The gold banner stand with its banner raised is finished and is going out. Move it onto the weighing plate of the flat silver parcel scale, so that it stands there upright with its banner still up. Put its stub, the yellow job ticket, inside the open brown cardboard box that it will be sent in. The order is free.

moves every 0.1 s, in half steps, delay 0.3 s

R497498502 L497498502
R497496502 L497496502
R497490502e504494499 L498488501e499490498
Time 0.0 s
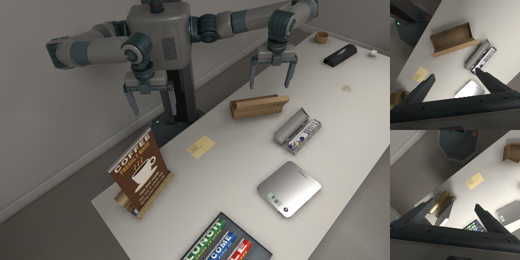C550 R450662406500600500600500496128e375614442 L561670443500600500600500496128e605625513

R500480503e504484499 L500478503e499480498
R500468503e504470499 L500466503e499468498
R500456503e504460499 L498456504e500458497
R497446502e504452499 L497446502e499448496
R497436502e506446501 L497436502e498442497
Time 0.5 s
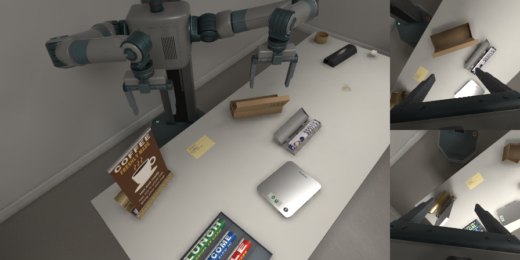C550 R450659406500600500600500496128e375611442 L562668443500600500600500496128e605623513

R497436502e507446500 L497436502e498442497
R498436504e507446500 L497436502e498442497
R498440504e506446498 L497440502e498444497
R500440503e504446499 L498440501e498442497
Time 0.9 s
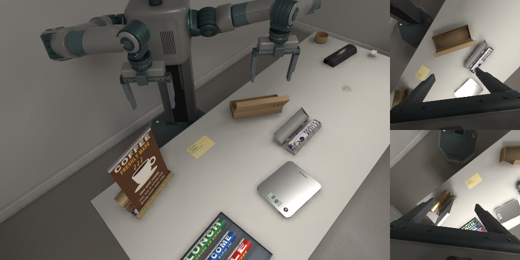C550 R450650406500600500600500496128e375603442 L561659443500600500600500496128e605614513

R498444501e504448499 L498444501e500444497
R497444502e504448499 L500442503e499444498
R497446502e504450499 L498444504e499446498
R497446502e504450499 L498446504e499448498
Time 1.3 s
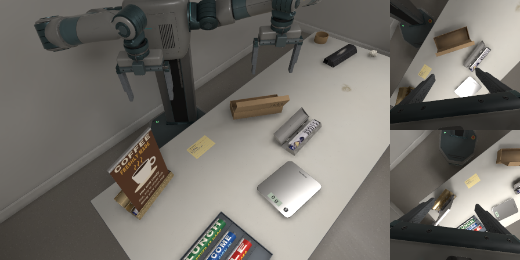C550 R450640406500600500600500496128e376594442 L561649443500600500600500496128e605605513

R497446502e504452499 L497446502e499448496
R498448504e504452499 L497446502e499448496
R498450504e503454498 L497450502e500448497
R498448504e503450498 L497446502e500446497
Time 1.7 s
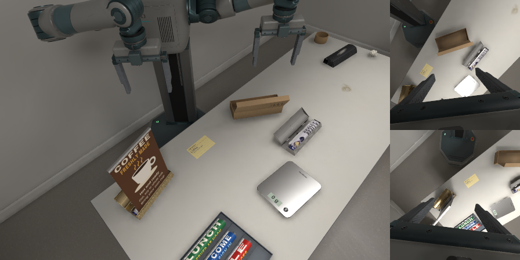C550 R450632406500600500600500496128e376585442 L562641443500600500600500496128e605597513

R498442501e504446499 L497442502e500442497
R498438501e506444498 L497438502e498440497
R497442502e506446498 L498442504e499442498
R498442504e504446499 L500442503e499442498
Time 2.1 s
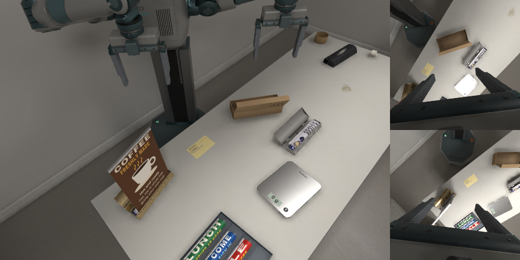C550 R450624406500600500600500496128e375577442 L561633443500600500600500496128e605588513

R498444504e504446499 L500442503e499442498
R497442502e504446499 L498442501e499442496
R497440502e504446499 L497440502e499442496
R497442502e504448499 L497442502e499442496
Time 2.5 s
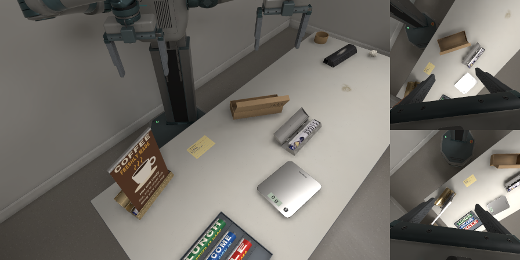C550 R450615406500600500600500496128e375567442 L562623443500600500600500496128e605579513

R497444502e506448498 L497442502e499444496
R498444504e506448498 L497444502e499444498
R498446504e504448499 L498444504e499444498
R498446504e504450499 L498444504e499444498
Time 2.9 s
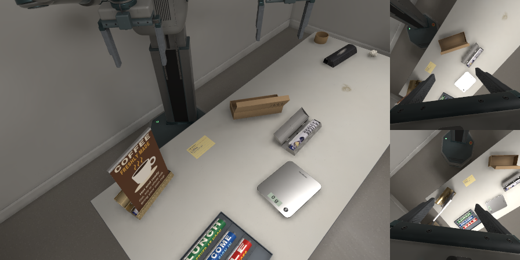C550 R450605406500600500600500496128e375558442 L562614443500600500600500496128e605570513

R497448502e503452498 L498448504e500448497
R497454502e502454496 L497456502e500448497
R497466502e502464496 L497466502e500460497
R497478502 L497478502e500474497
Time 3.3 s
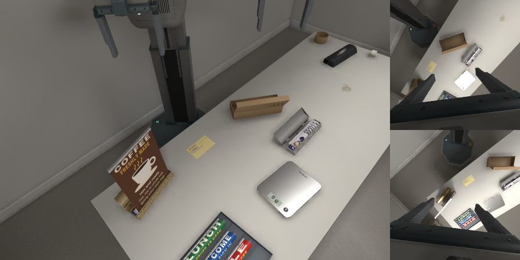C550 R450598406500600500600500496128e375552442 L562607443500600500600500496128e605564513

hold
hold
hold
hold
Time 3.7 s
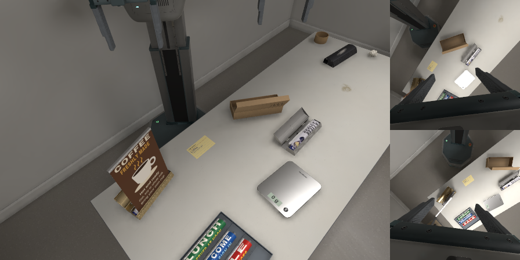C550 R450593406500600500600500496128e375545442 L561602443500600500600500496128e605557513

L484518499500512500500e500508490
R498498504 L469544496500526500494e499516478
L447584490500544500500e496518468
L431612485500560500497e491510459
L420632483500570500500
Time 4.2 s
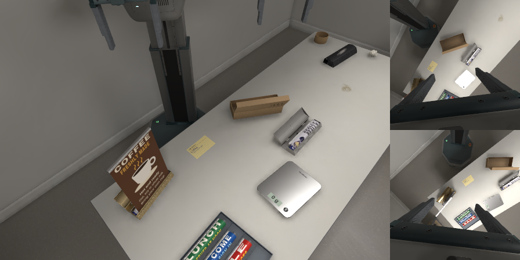C550 R450593406500600500600500496128e375545442 L560605443500600500600500491121e605558512

L414640485500574500496
L411644485498576501500
L411644485498576501496e469504416
L412644484498576501500e461506406
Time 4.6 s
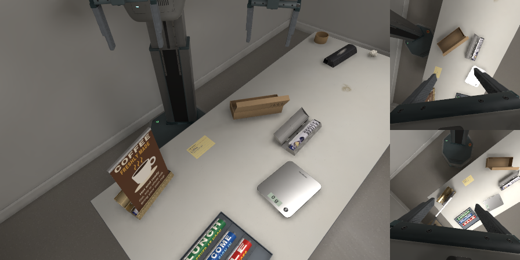C550 R450593406500600500600500496128e375545442 L549624440501600501590500457114e603559504

L411644482498576501496e454510397
L411644482500576503500e441520386
L411646482500576503496e437532384
L411644482500576503500e428540382
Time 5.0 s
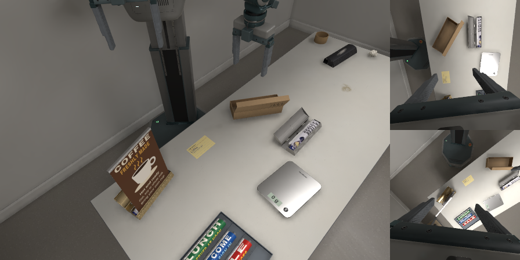C550 R450593406500600500600500496128e375545442 L535648437501600501565500424106e597560490

L411646482497578502496e422552384
L411644482497578502500e413562385
L411646482498578501496e415584394
L413644481498576501500e428622414
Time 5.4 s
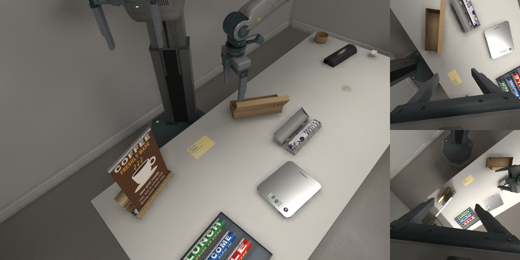C550 R450593406500600500600500496128e375545442 L521671433501600501528501404098e586565471

L413646481498576501496e430644430
L413646481498576501500
L413646481498576501496
L413646481497576502500
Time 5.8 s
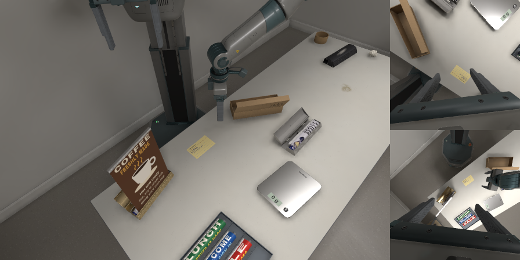C550 R450593406500600500600500496128e375545442 L508695430501600501485501401090e574581455

L417644480497574502500e407616460
L434628485498564501500e421606475
L454606489498552501500e436588486
L474588492497536500500e451566492
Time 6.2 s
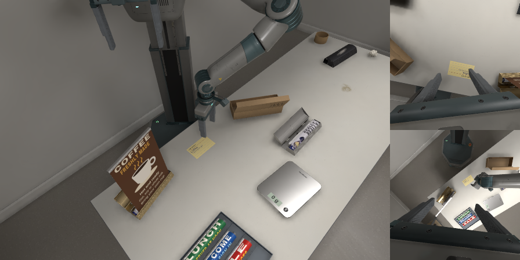C550 R450593406500600500600500496128e375545442 L494719427501600501446501416086e559599446

L486576495497520500497e463554498
L493562500497510500500e473544501
L496546501e482534503
L498528501e488520501
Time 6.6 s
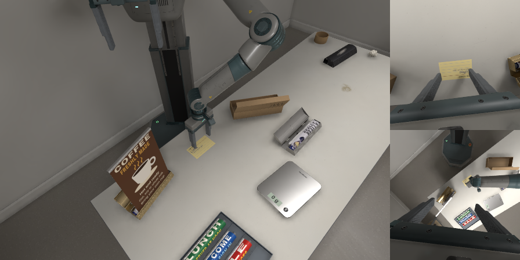C550 R450593406500600500600500496128e375545442 L488735425501600501428501431083e550612444

hold
hold
hold
hold
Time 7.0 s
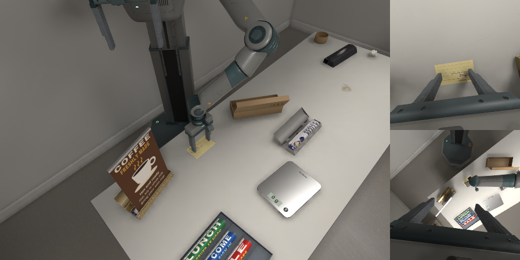C550 R450593406500600500600500496128e375545442 L488741425501600500426500432083e547616444

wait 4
L497496502
hold
hold
L498498504
L500504503
L500508503501500502500
L500512503
L500512503
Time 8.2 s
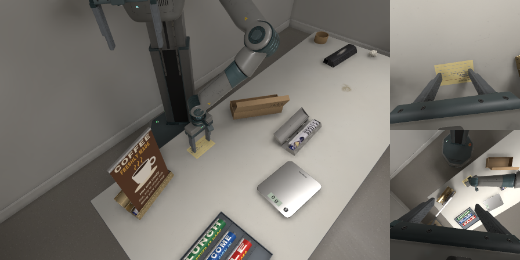C550 R450593406500600500600500496128e375545442 L488742425501600500426500432083e547616444

L500512503
L500510503
L498510501
L497510502
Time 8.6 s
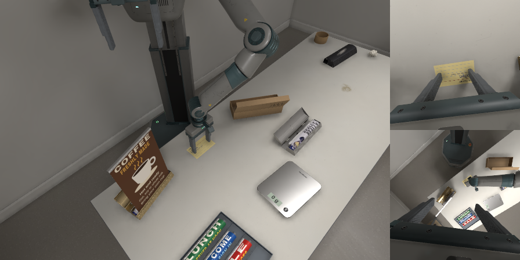C550 R450593406500600500600500496128e375545442 L488744425500600501426500432083e547618445

L498498501
hold
hold
hold
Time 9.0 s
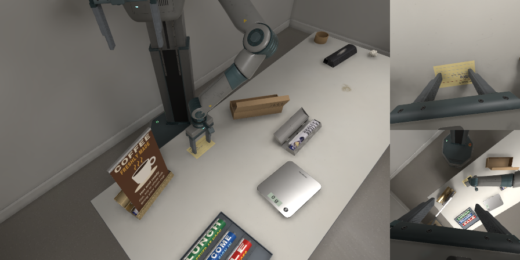C550 R450593406500600500600500496128e375545442 L488745425500600500426500432083e547619445

L498498504
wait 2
L500504503
L498512501
L496514505500496500500
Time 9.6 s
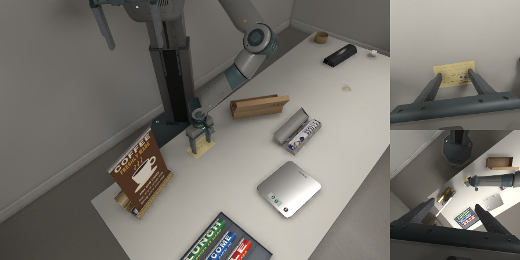C550 R450593406500600500600500496128e375545442 L488745425500600500426500432083e547619445

L495514506500490500500
L490514510500480500500
L486512515500472500500
L484512522500462500500
L481512527501456502500
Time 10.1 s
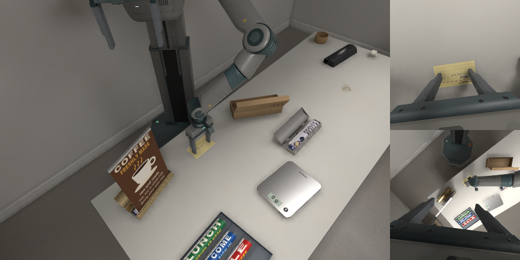C550 R450593406500600500600500496128e375545442 L488745426500600500428500431083e547619445

L479514531501450502500
L477514533501448502500
L477514533500448500500
L477514533501448502500
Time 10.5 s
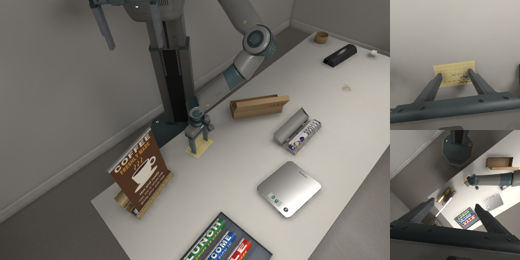C550 R450593406500600500600500496128e375545442 L485745428500600500443500418083e547622446

L476514531501448502500e494530512
L476514531500446500500
L477514533500446500500
L477514533500446500500
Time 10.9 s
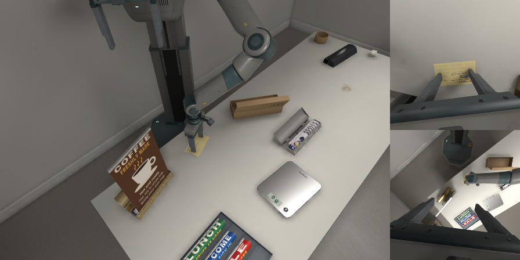C550 R450593406500600500600500496128e375545442 L482745431500600500467500406083e547625448

L477514533500448503500
L476514531500448503500
L477514530500448500500
L476514531500448500500
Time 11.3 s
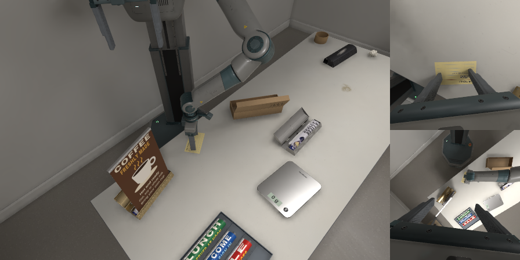C550 R450593406500600500600500496128e375545442 L479745434501600500491500400083e547628449

L477514533500446500500
L477514533498446501500e492534516
L477514533500446500500
L476514531500448500500
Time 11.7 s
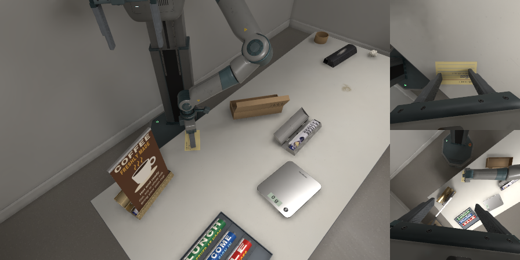C550 R450593406500600500600500496128e375545442 L475745439500600500522500402083e546634452

L476514531500448500500
L477514530500448500500
L476514531500448500500
L477514530500448500500
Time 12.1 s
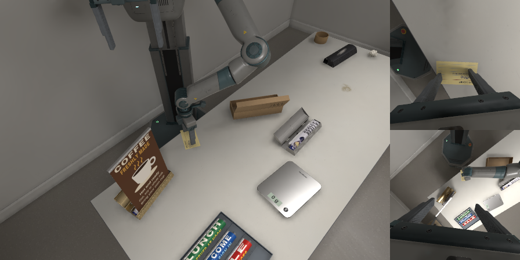C550 R450593406500600500600500496128e375545442 L472745442500600500548500413083e546637454

L479514529500454500500
L483514523500462500500
L489514518500476500500
L492512513500486500500
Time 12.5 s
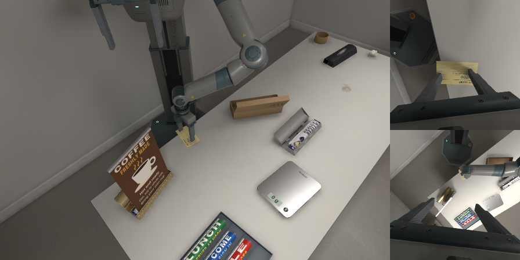C550 R450593406500600500600500496128e375545442 L469745446500600500568500427083e545641456

hold
hold
hold
L499504508
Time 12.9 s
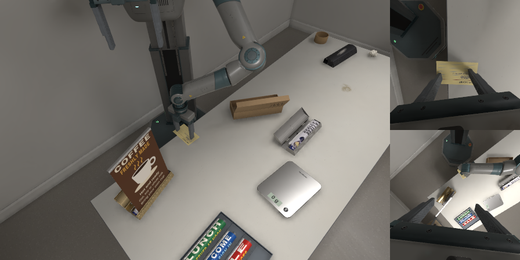C550 R450593406500600500600500496128e375545442 L467745448500600499579499439083e544644458

L499496508500496500505
L497486510500474500500
L494478509500448500507e506510511
L491478512500424500500e503520518
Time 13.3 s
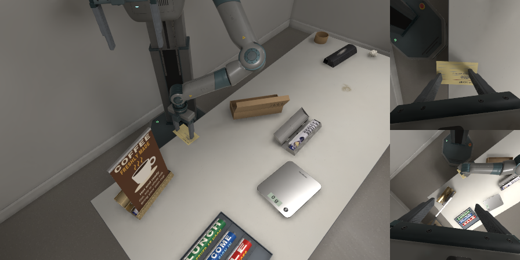C550 R450593406500600500600500496128e375545442 L467745448500600500580500440084e544644458

L486484515500410500503e499530526
L483492520500404500500e495540534
L481496522500402500500e492546536
L480498523500402500500e490548540
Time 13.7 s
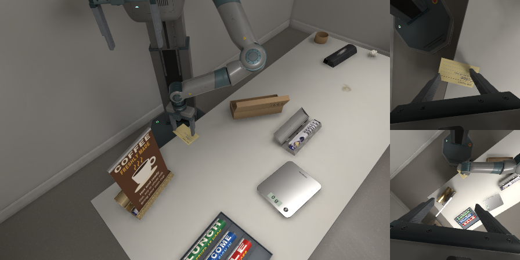C550 R450593406500600500600500496128e375545442 L466742450500600500596500471094e545647461

L481500522500402500500e489548541
L481500522500402500500e487548542
L483504520500406500500e485546544
L485514519499428498500e485540536
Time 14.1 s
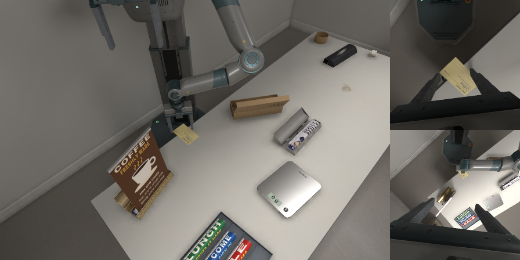C550 R450593406500600500600500496128e375545442 L463741453500600500597500525094e544655467

L488524514497454500500
L492528509
L496524505500490500500
L498516501
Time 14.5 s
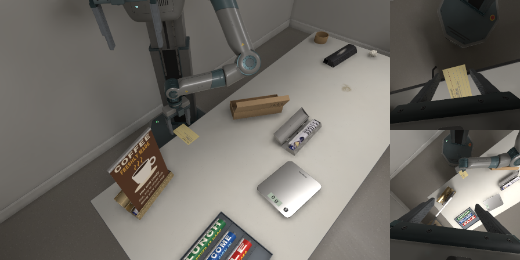C550 R450593406500600500600500496128e375545442 L461743456500600500579500561094e543660473

L498508501500500500480
L500502503
hold
hold
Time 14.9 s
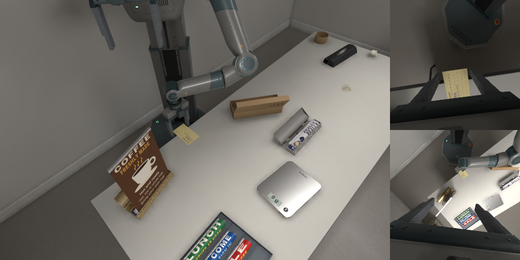C550 R450593406500600500600500496128e375545442 L460747456500600500575500567082e541663475

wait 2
L498480501
L501460502
L506430505502512503500
L520410513508526504500e537454469
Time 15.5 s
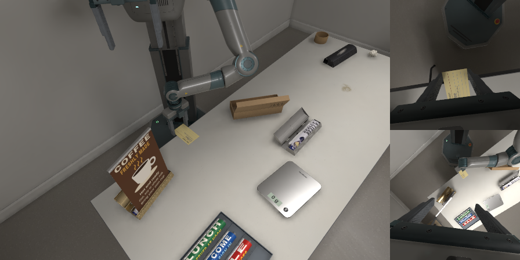C550 R450593406500600500600500496128e375545442 L460747456500600500575500566075e541663475

L551406527514548505500e567436469
L583414543519566505500e590422477
L611426557524578505500e608414491
L627436564525582503500e608412501
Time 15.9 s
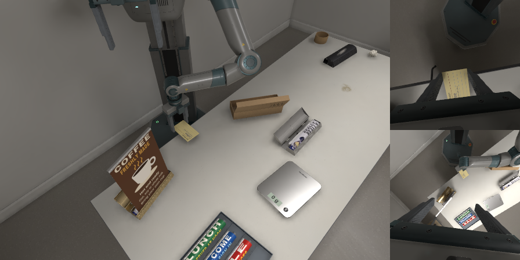C550 R450593406500600500600500496128e375545442 L462736457499600502580500560075e547657472

L636442567528584501500
L639444568529586498500
L641444566528586494500
L643446562527586489500
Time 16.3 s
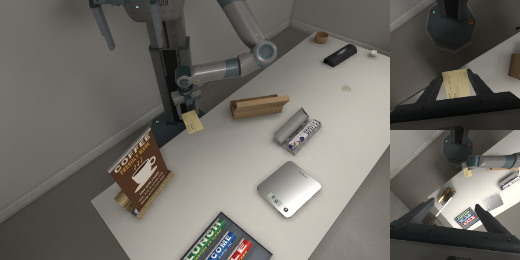C550 R450593406500600500600500496128e375545442 L479724465500599514597497522075e564644471

L646448560526586488500
L651450556525586483500
L653454552523586480500e553440520
L655456548520586480500e549442525
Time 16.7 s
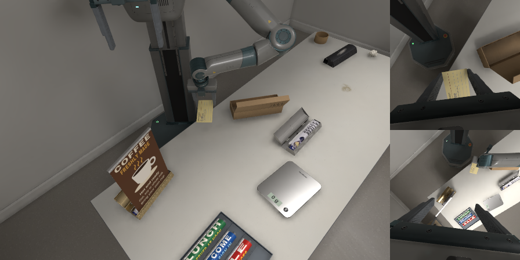C550 R450593406500600500600500496128e375545442 L502716475512596525597495474075e576632474

L657462541517586477500e550448533
L659466537515586476500e550450543
L659470530512586473500
L657476524508584471500
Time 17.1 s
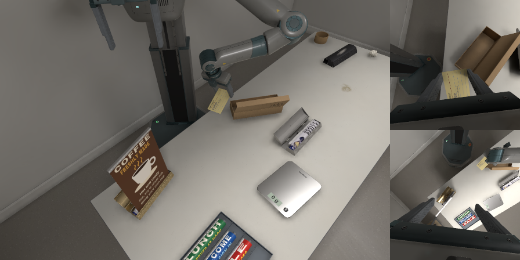C550 R450593406500600500600500496128e375545442 L526709483533591525573492432075e585622479

L646492514504580472500
L628510503502572476500
L588530493501552482500
L549538485
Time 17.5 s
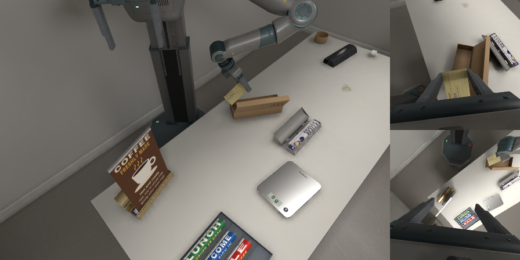C550 R450593406500600500600500496128e375545442 L552705488554584510533490406075e595615489

L518532487
hold
hold
hold
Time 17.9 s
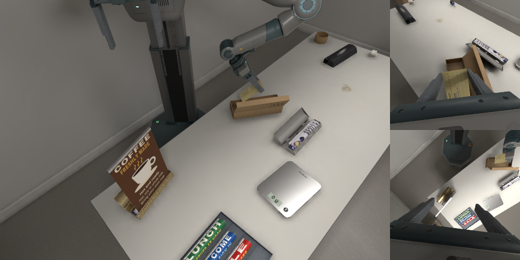C550 R450593406500600500600500496128e375545442 L566709487562578494505489401075e597615494

hold
hold
L499510498
L498524494501502502500
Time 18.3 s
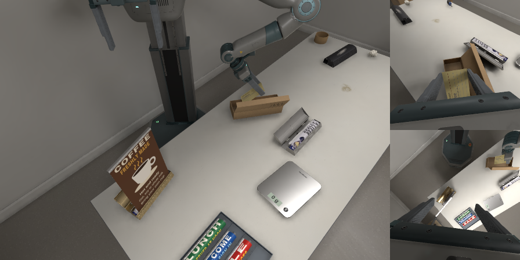C550 R450593406500600500600500496128e375545442 L566711486562578494504489401075e597615494

L497542490e485514481
L497552490
L498556491500502500500
L499554496
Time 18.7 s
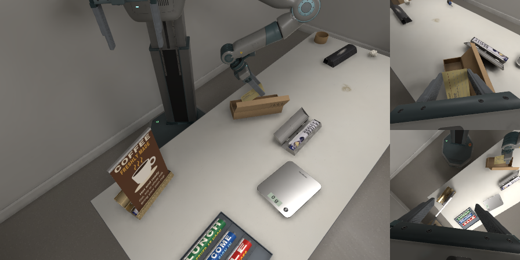C550 R450593406500600500600500496128e375545442 L567713485562578494504489401075e596616493

L499544498
L497534500
L497520500
L497510500500500500507
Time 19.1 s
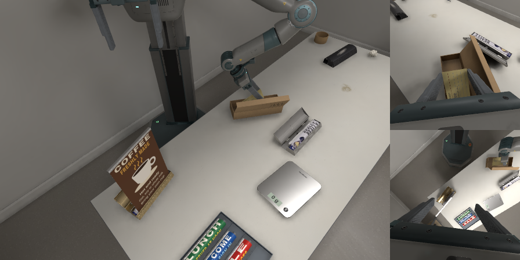C550 R450593406500600500600500496128e375545442 L567721484562578494503490401075e594620491

hold
hold
hold
hold
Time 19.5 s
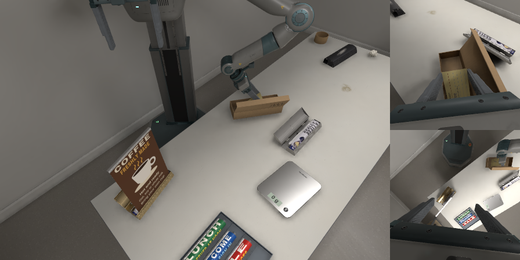C550 R450593406500600500600500496128e375545442 L566726483562578494503490401082e592622490

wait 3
L488488517500502500500
L473478531500506503500
L435468537502520506500
L397462530502536509500e469532469
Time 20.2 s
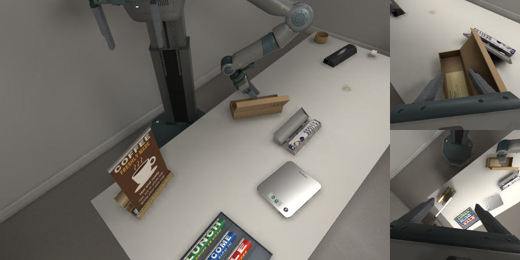C550 R450593406500600500600500496128e375545442 L566726483562578494503490401082e592622490

L364468506504552512500e442546444
L347476480505562514497e424548422
L344486453508568511500
L345494435508570507497
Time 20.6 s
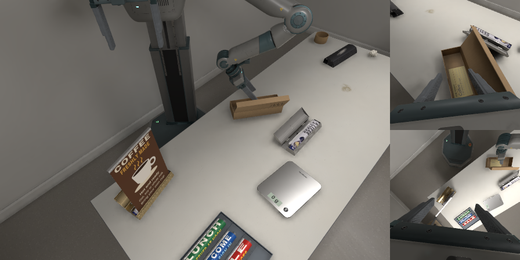C550 R450593406500600500600500496128e375545442 L556721488558580487491490401082e588627486

L350500421507572502500
L357504408502574496494
L369508394496576488500e378504399
L379510381490576483495e381496407
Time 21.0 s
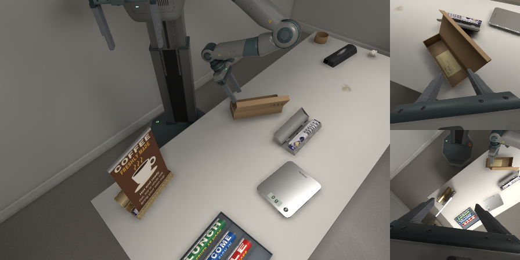C550 R450593406500600500600500496128e375545442 L531719481545584471455493411077e573634472

L390510368480576477500e408506439
L399508361472576476496e445520477
L404506360466576478500e476528505
L405504361462576483497e498524517
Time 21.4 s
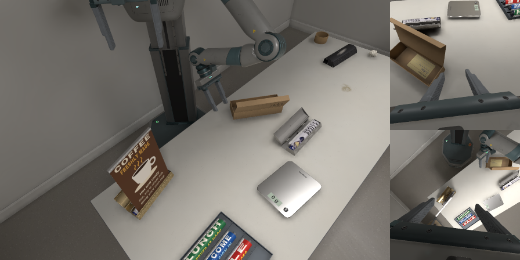C550 R450593406500600500600500496128e375545442 L510721463534581452422496437066e554635457

L399500363462578489500e518520527
L392500368462580493500e534518535
L385500371463582498500e540510533
L381502377466582501500e526498515
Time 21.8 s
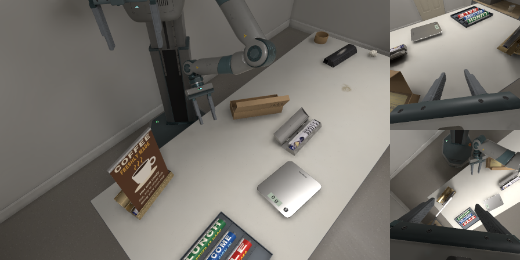C550 R450593406500600500600500496128e375545442 L494723440518567428403498475059e551639458

L381508382471578505500e514494505
L385518391475572507500e494494492
L400532405482562506500
L417542420486548505500
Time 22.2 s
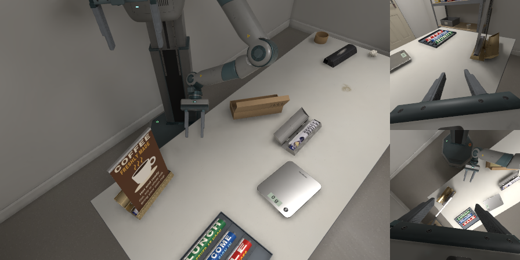C550 R450593406500600500600500496128e375545442 L476723419484551416402499518059e555641461

L441544442492532503500
L461540462497518502500
L481528482
hold
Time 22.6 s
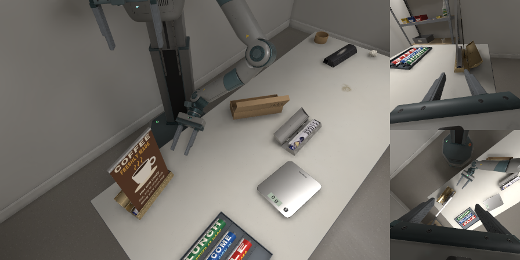C550 R450593406500600500600500496128e375545442 L460728403455541421413500549059e550642459

hold
hold
hold
L494500492
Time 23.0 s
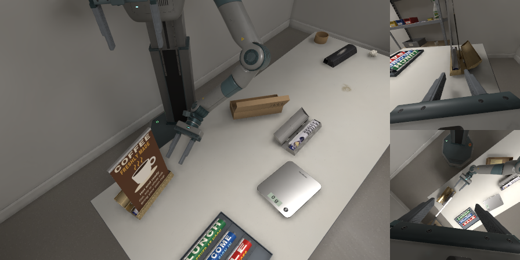C550 R450593406500600500600500496128e375545442 L456733400451540423416500554059e547644459

L487502480498500501500
L478506464495500504500
L471510452494500505500
L465510444494500505500e446520488
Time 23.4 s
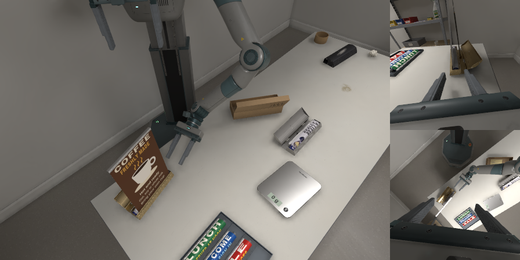C550 R450593406500600500600500496128e375545442 L456733399451540423416500554059e547644459

L460508437492500506500e438520487
L456506433491500504500
L454504429491500504500
L452504431491500504500
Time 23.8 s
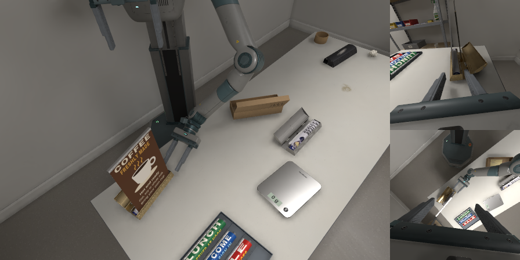C550 R450593406500600500600500496128e375545442 L451735390449536422416499554059e539647458

L455504434491500504500
L460504440494500505500
L463500445495500504500
L472500456
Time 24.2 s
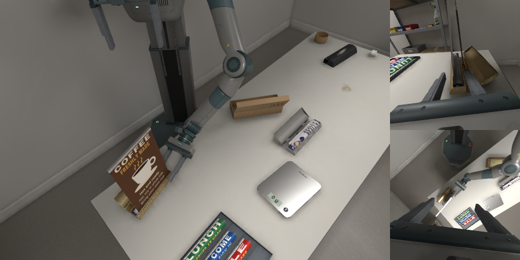C550 R450593406500600500600500496128e375545442 L444736379448531420416500554059e531650457

L477500467
L484502479
L490504487
hold
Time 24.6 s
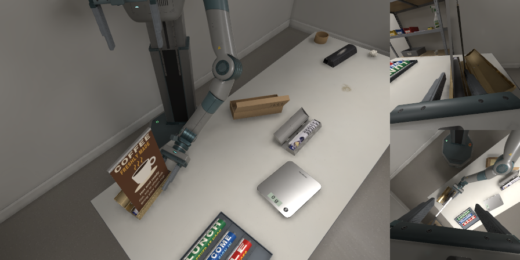C550 R450593406500600500600500496128e375545442 L438737370447528420416499555059e518653456

hold
hold
L500498503500500500489
hold
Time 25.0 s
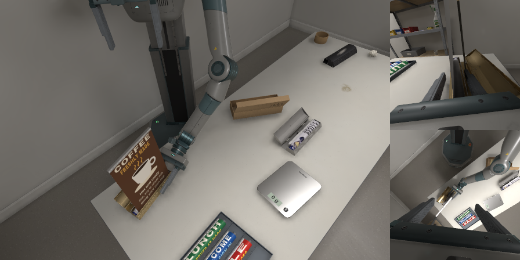C550 R450593406500600500600500496128e375545442 L437738368448528420416499554059e516654456

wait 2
L500498503
L500504503
L500510503
L500514503
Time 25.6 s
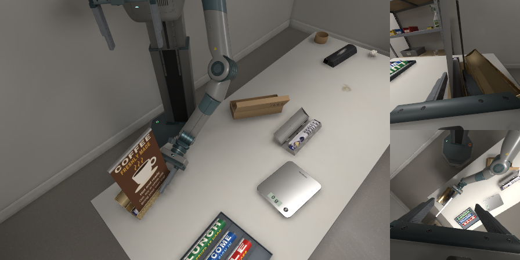C550 R450593406500600500600500496128e375545442 L437738368447528420416499555048e515654456

L500516503
L498514501
L498512501
L500508503
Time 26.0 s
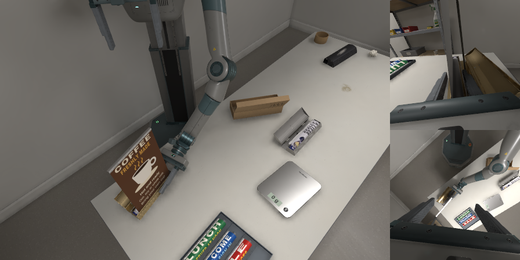C550 R450593406500600500600500496128e375545442 L437740368447528420416499555047e514655458

hold
hold
hold
L501508504500500497460
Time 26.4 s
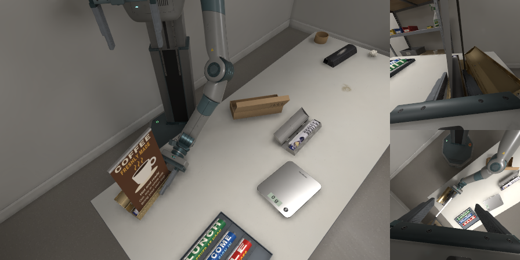C550 R450593406500600500600500496128e375545442 L437741368447527420416499555048e512656458

L501508504500500497460
L501506504502500496460
L501508504503498498490
L501508504503498498490
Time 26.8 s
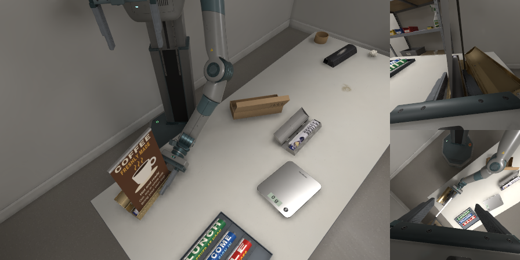C550 R450593406500600500600500496128e375545442 L437741368447526419416499555047e511657459

L501508504503500498490
hold
hold
hold
hold
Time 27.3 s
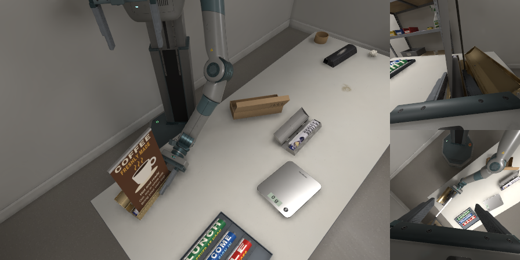C550 R450593406500600500600500496128e375545442 L437741368447526419416500555046e511657459

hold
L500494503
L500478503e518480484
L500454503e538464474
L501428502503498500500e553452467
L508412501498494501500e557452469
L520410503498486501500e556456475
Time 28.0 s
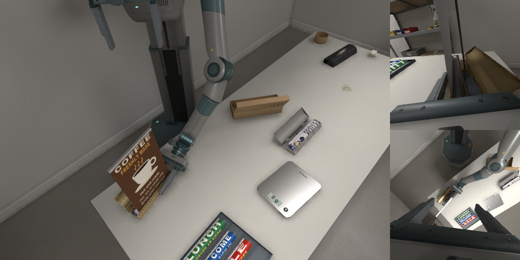C550 R450593406500600500600500496128e375545442 L437741368448528419416500554046e514654457

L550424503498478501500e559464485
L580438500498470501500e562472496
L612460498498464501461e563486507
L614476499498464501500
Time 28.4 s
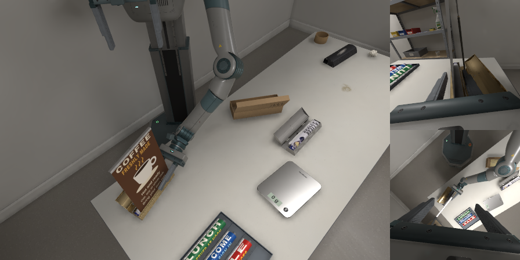C550 R450593406500600500600500496128e375545442 L439728368452528417414500550047e525646452

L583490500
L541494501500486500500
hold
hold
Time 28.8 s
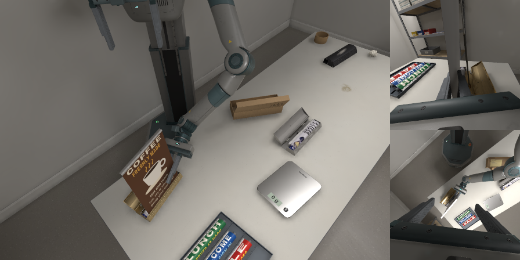C550 R450593406500600500600500496128e375545442 L455721367468528409406500533001e534644454

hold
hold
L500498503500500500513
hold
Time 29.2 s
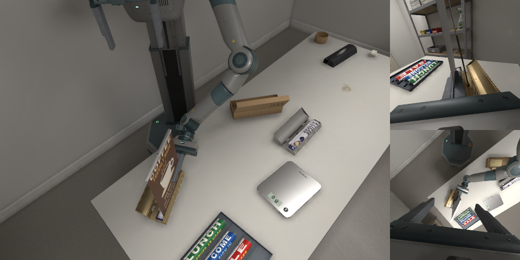C550 R450593406500600500600500496128e375545442 L458721367471528408405500530001e535645454

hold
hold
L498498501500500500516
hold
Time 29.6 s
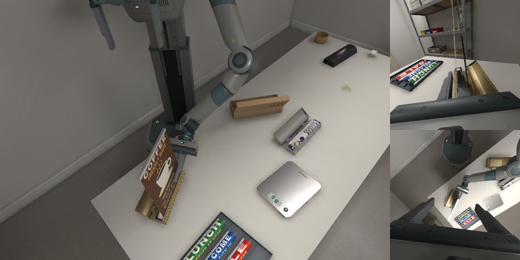C550 R450593406500600500600500496128e375545442 L458721367471528408405500530013e535645454

L498496501500500500527
hold
hold
L500498503
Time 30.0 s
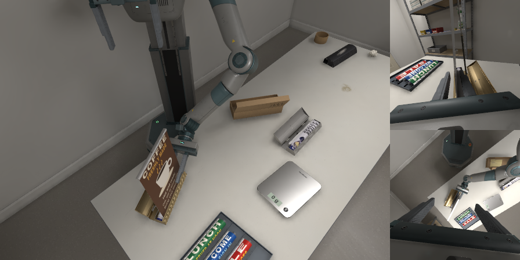C550 R450593406500600500600500496128e375545442 L458721367471528408405500530029e535645454

hold
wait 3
L500506503
L499516506500502500500
L500532510
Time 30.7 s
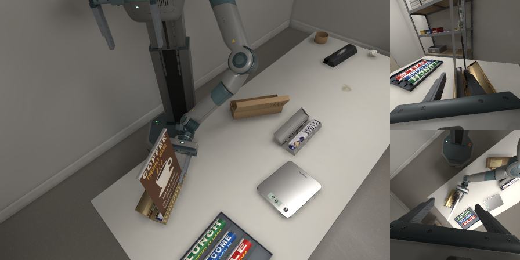C550 R450593406500600500600500496128e375545442 L458721367471528408405500530056e535645454

L501542512499504498500
L500550510499504498500
L498550504499506498500
L495546496
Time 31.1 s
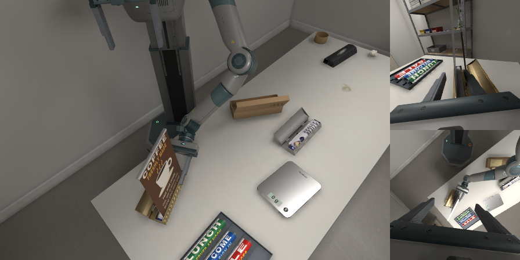C550 R450593406500600500600500496128e375545442 L458726368470528409405500531056e534647456

L493540488500504500500
L492530483
L492522483
L495514486
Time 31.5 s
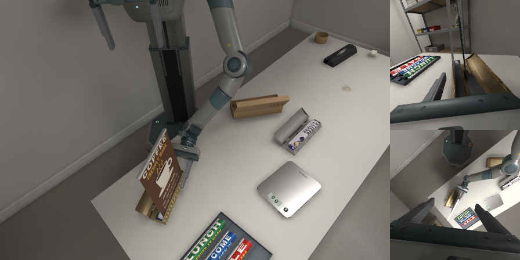C550 R450593406500600500600500496128e375545442 L458733368468528409406500533056e531651458

L496510491
hold
L499502498
hold
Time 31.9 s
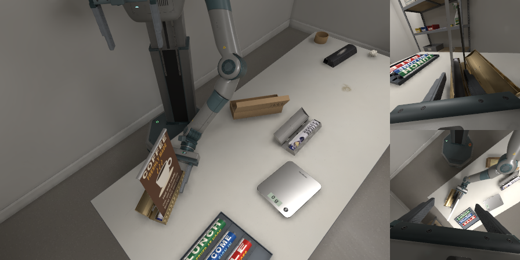C550 R450593406500600500600500496128e375545442 L457737365467528410406500534056e525654458

L497498502500500500491
hold
hold
hold
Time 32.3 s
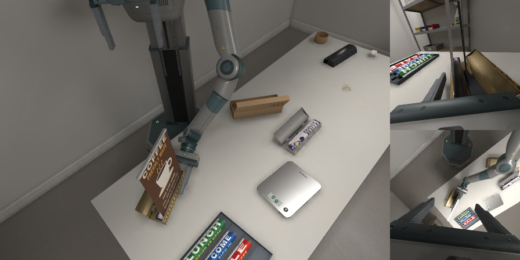C550 R450593406500600500600500496128e375545442 L457738365467528410406500534047e524654459

hold
L500504503
L500510503
L498516501
L498518501
L500520503
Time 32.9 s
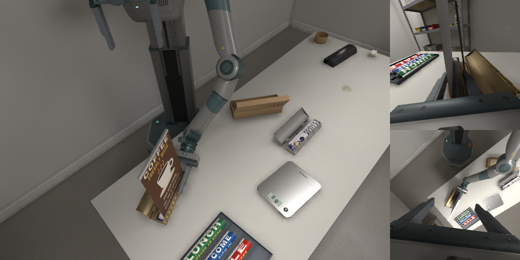C550 R450593406500600500600500496128e375545442 L457738365468528410406500534047e523655459

L498520501
hold
hold
hold
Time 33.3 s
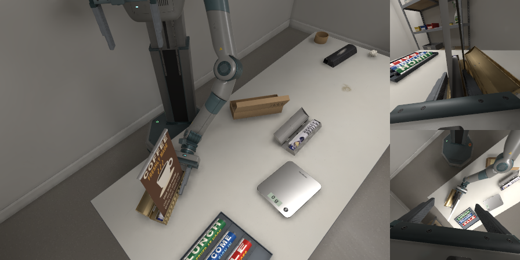C550 R450593406500600500600500496128e375545442 L457741365467528410406500534047e521656460

hold
hold
L500506503502500499460
L500506503502500499460
L500506503502500499490
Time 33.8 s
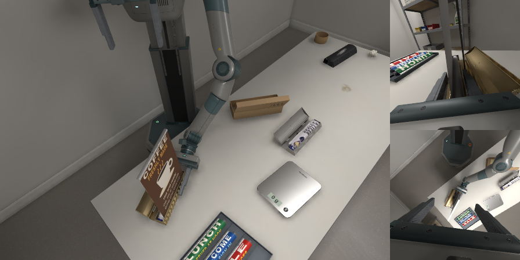C550 R450593406500600500600500496128e375545442 L457741365467527409406500534047e520657460

L500506503502500499490
L500506503502500499490
hold
hold
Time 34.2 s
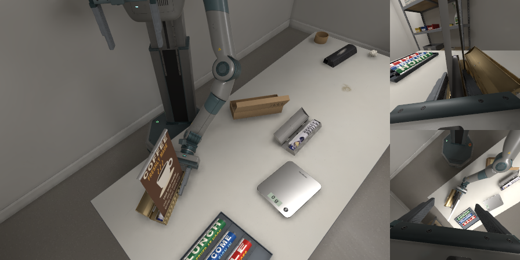C550 R450593406500600500600500496128e375545442 L457741365467526409406500534046e520657460

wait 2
L500492503
L500478503e516480485
L500454503
L501430502
L507416502498494501500
L517412502498488501500
L540420503498480501500
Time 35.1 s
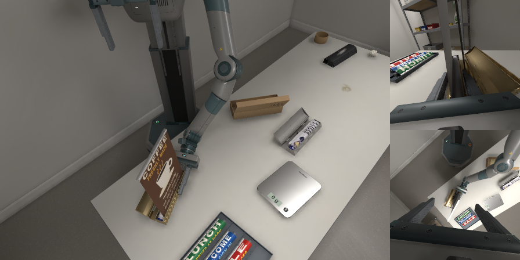C550 R450593406500600500600500496128e375545442 L457739365468528410406500534046e523655459

L570432502498474501500e551470494
L598454503498468501500e548482504
L621472504497462500500e544492512
L633486507497460500500e542502519
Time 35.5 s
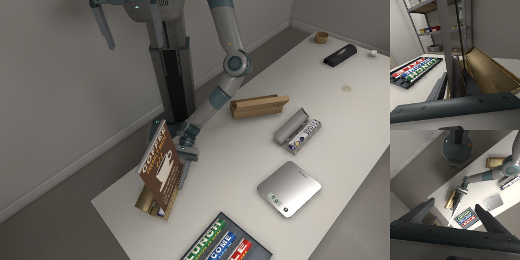C550 R450593406500600500600500496128e375545442 L461725365474528408404500527046e534647455

L637494509497460500500e540506523
L639494508498460501500e537506522
L640496509498460501500e534504522
L638496510498458501500e530504520
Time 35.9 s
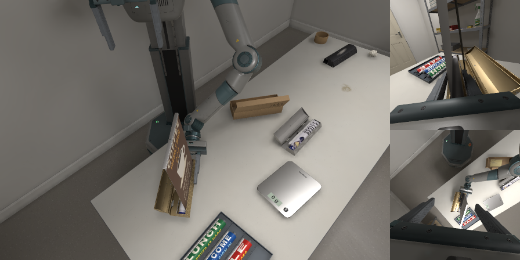C550 R450593406500600500600500496128e375545442 L480721365494528404400500507046e542646458

L638496510499458498500e527504519
L637496512499458498500e526504518
L638494513499460498500e525502516
L636496514497460500500e522502516
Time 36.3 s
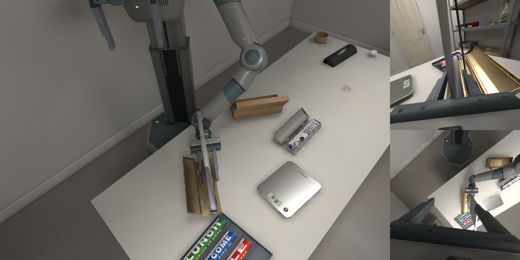C550 R450593406500600500600500496128e375545442 L502721366515527405401500484046e548646462

L638494513497460500500e520502513
L636496514497460500500e516502511
L636494514497458500500
L635494516499458498500
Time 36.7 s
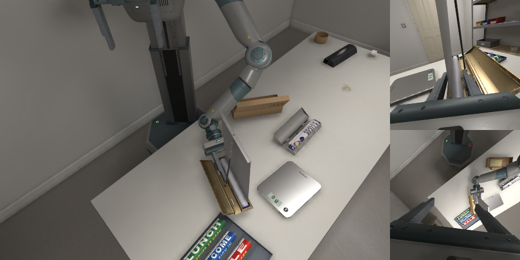C550 R450593406500600500600500496128e375545442 L525721368537527411407500462046e553646464

L635494516499458498500
L633496517500460500500
L636496517499460498500
L635496518497460500500
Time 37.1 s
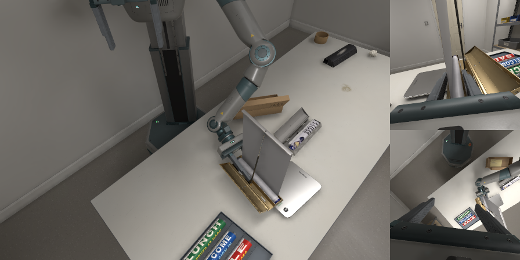C550 R450593406500600500600500496128e375545442 L547721370556527422419500442046e556646466

L629502518497462500500e488504494
L602516515497468500500
L571530511499478498500
L537536509
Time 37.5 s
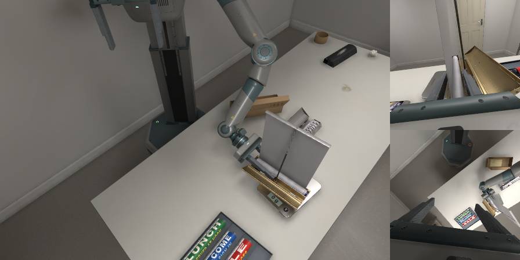C550 R450593406500600500600500496128e375545442 L569721372572527436434500425046e557646467

L515534506
L504522505
hold
hold
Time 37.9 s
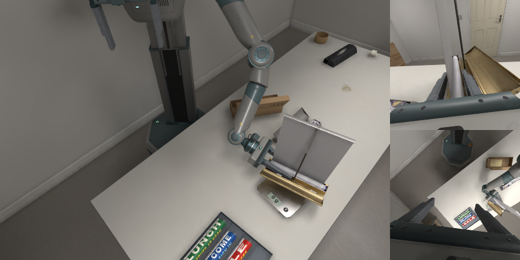C550 R450593406500600500600500496128e375545442 L581727373580526446444500417046e551649466

hold
hold
L497494502
hold
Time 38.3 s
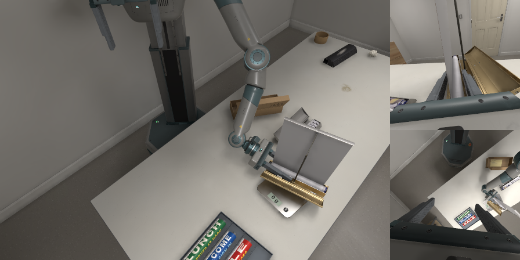C550 R450593406500600500600500496128e375545442 L582729374580526446444500417046e550650466

L494492502
hold
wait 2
L500506503
L498516504
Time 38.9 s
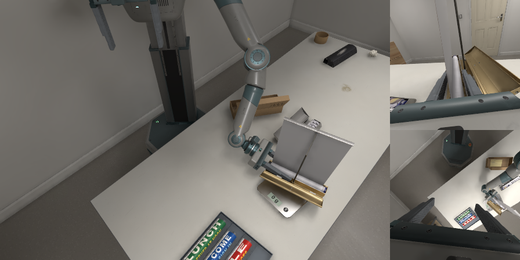C550 R450593406500600500600500496128e375545442 L581729374580526446444500417046e550650466

L498524504498498501500
L498526504
L499522506
L498520504
L498512504
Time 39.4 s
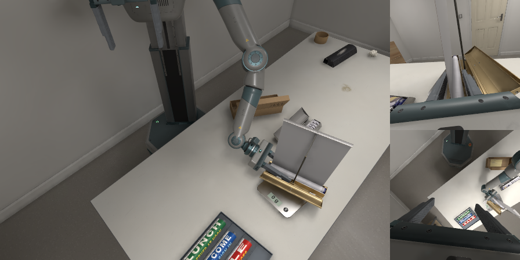C550 R450593406500600500600500496128e375545442 L581732373580526446444500417046e546653466

L498508501
L497504502
hold
hold
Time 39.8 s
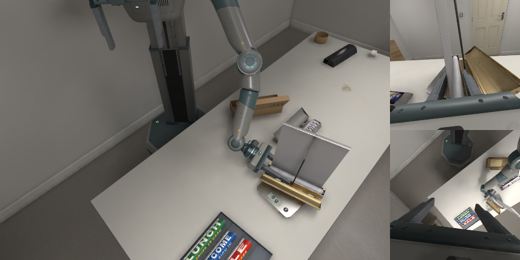C550 R450593406500600500600500496128e375545442 L581736374580527446444500417046e542655466

L498498504
hold
hold
L498498504500500500510
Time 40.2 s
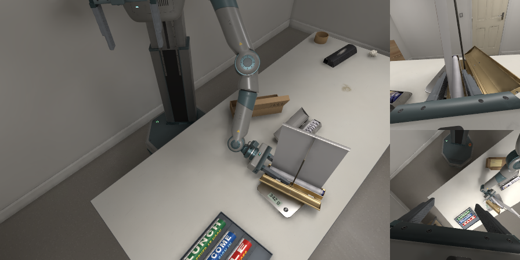C550 R450593406500600500600500496128e375545442 L581736374580526446444500417046e541656466

L499498506500500500504
hold
hold
L493492508
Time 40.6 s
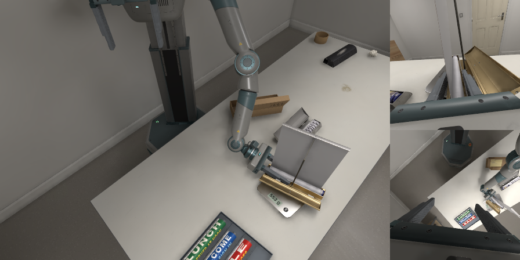C550 R450593406500600500600500496128e375545442 L581737374580526446444500417056e541656466

L487484512
L476472518
L470462523
L459460529
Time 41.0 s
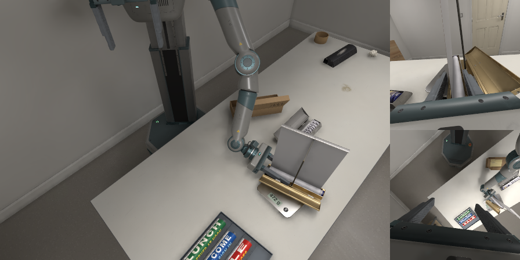C550 R450593406500600500600500496128e375545442 L581737374580526446444500417050e542655467

L453460533
L435462544
L420464553
L410466563e509498506
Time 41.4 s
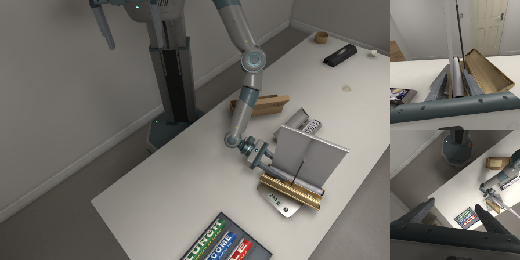C550 R450593406500600500600500496128e375545442 L577732377580526446444500417050e548653468

L406464564500500500540e504498502
L411446558500500500540
L421428548499500498540
L441420535499500498540
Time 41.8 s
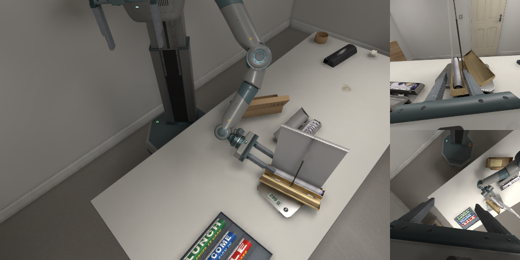C550 R450593406500600500600500496128e375545442 L566727385580527446444500417050e553651469

L459428521499498498538
L477450513
hold
L495486504
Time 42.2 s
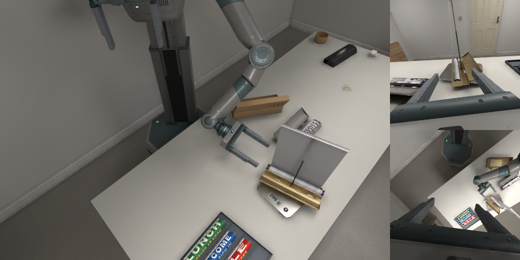C550 R450593406500600500600500496128e375545442 L552716393579527446444500417128e556648469

hold
hold
hold
hold
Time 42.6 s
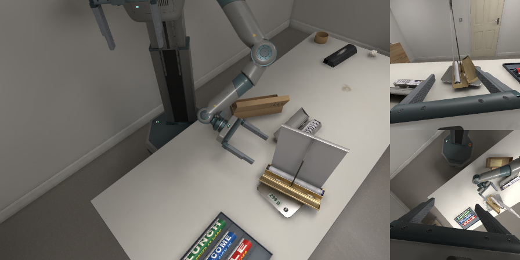C550 R450593406500600500600500496128e375545442 L550712394580527446444500417128e556648469

hold
hold
hold
hold
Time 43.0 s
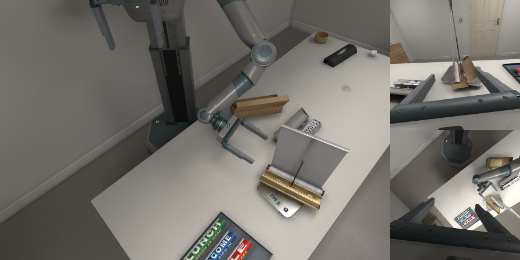C550 R450593406500600500600500496128e375545442 L550712394580526446444500417128e556648469

hold
hold
hold
hold
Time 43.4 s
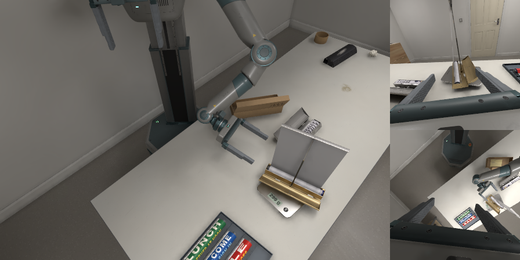C550 R450593406500600500600500496128e375545442 L550712394580526446444500417128e556648469

done
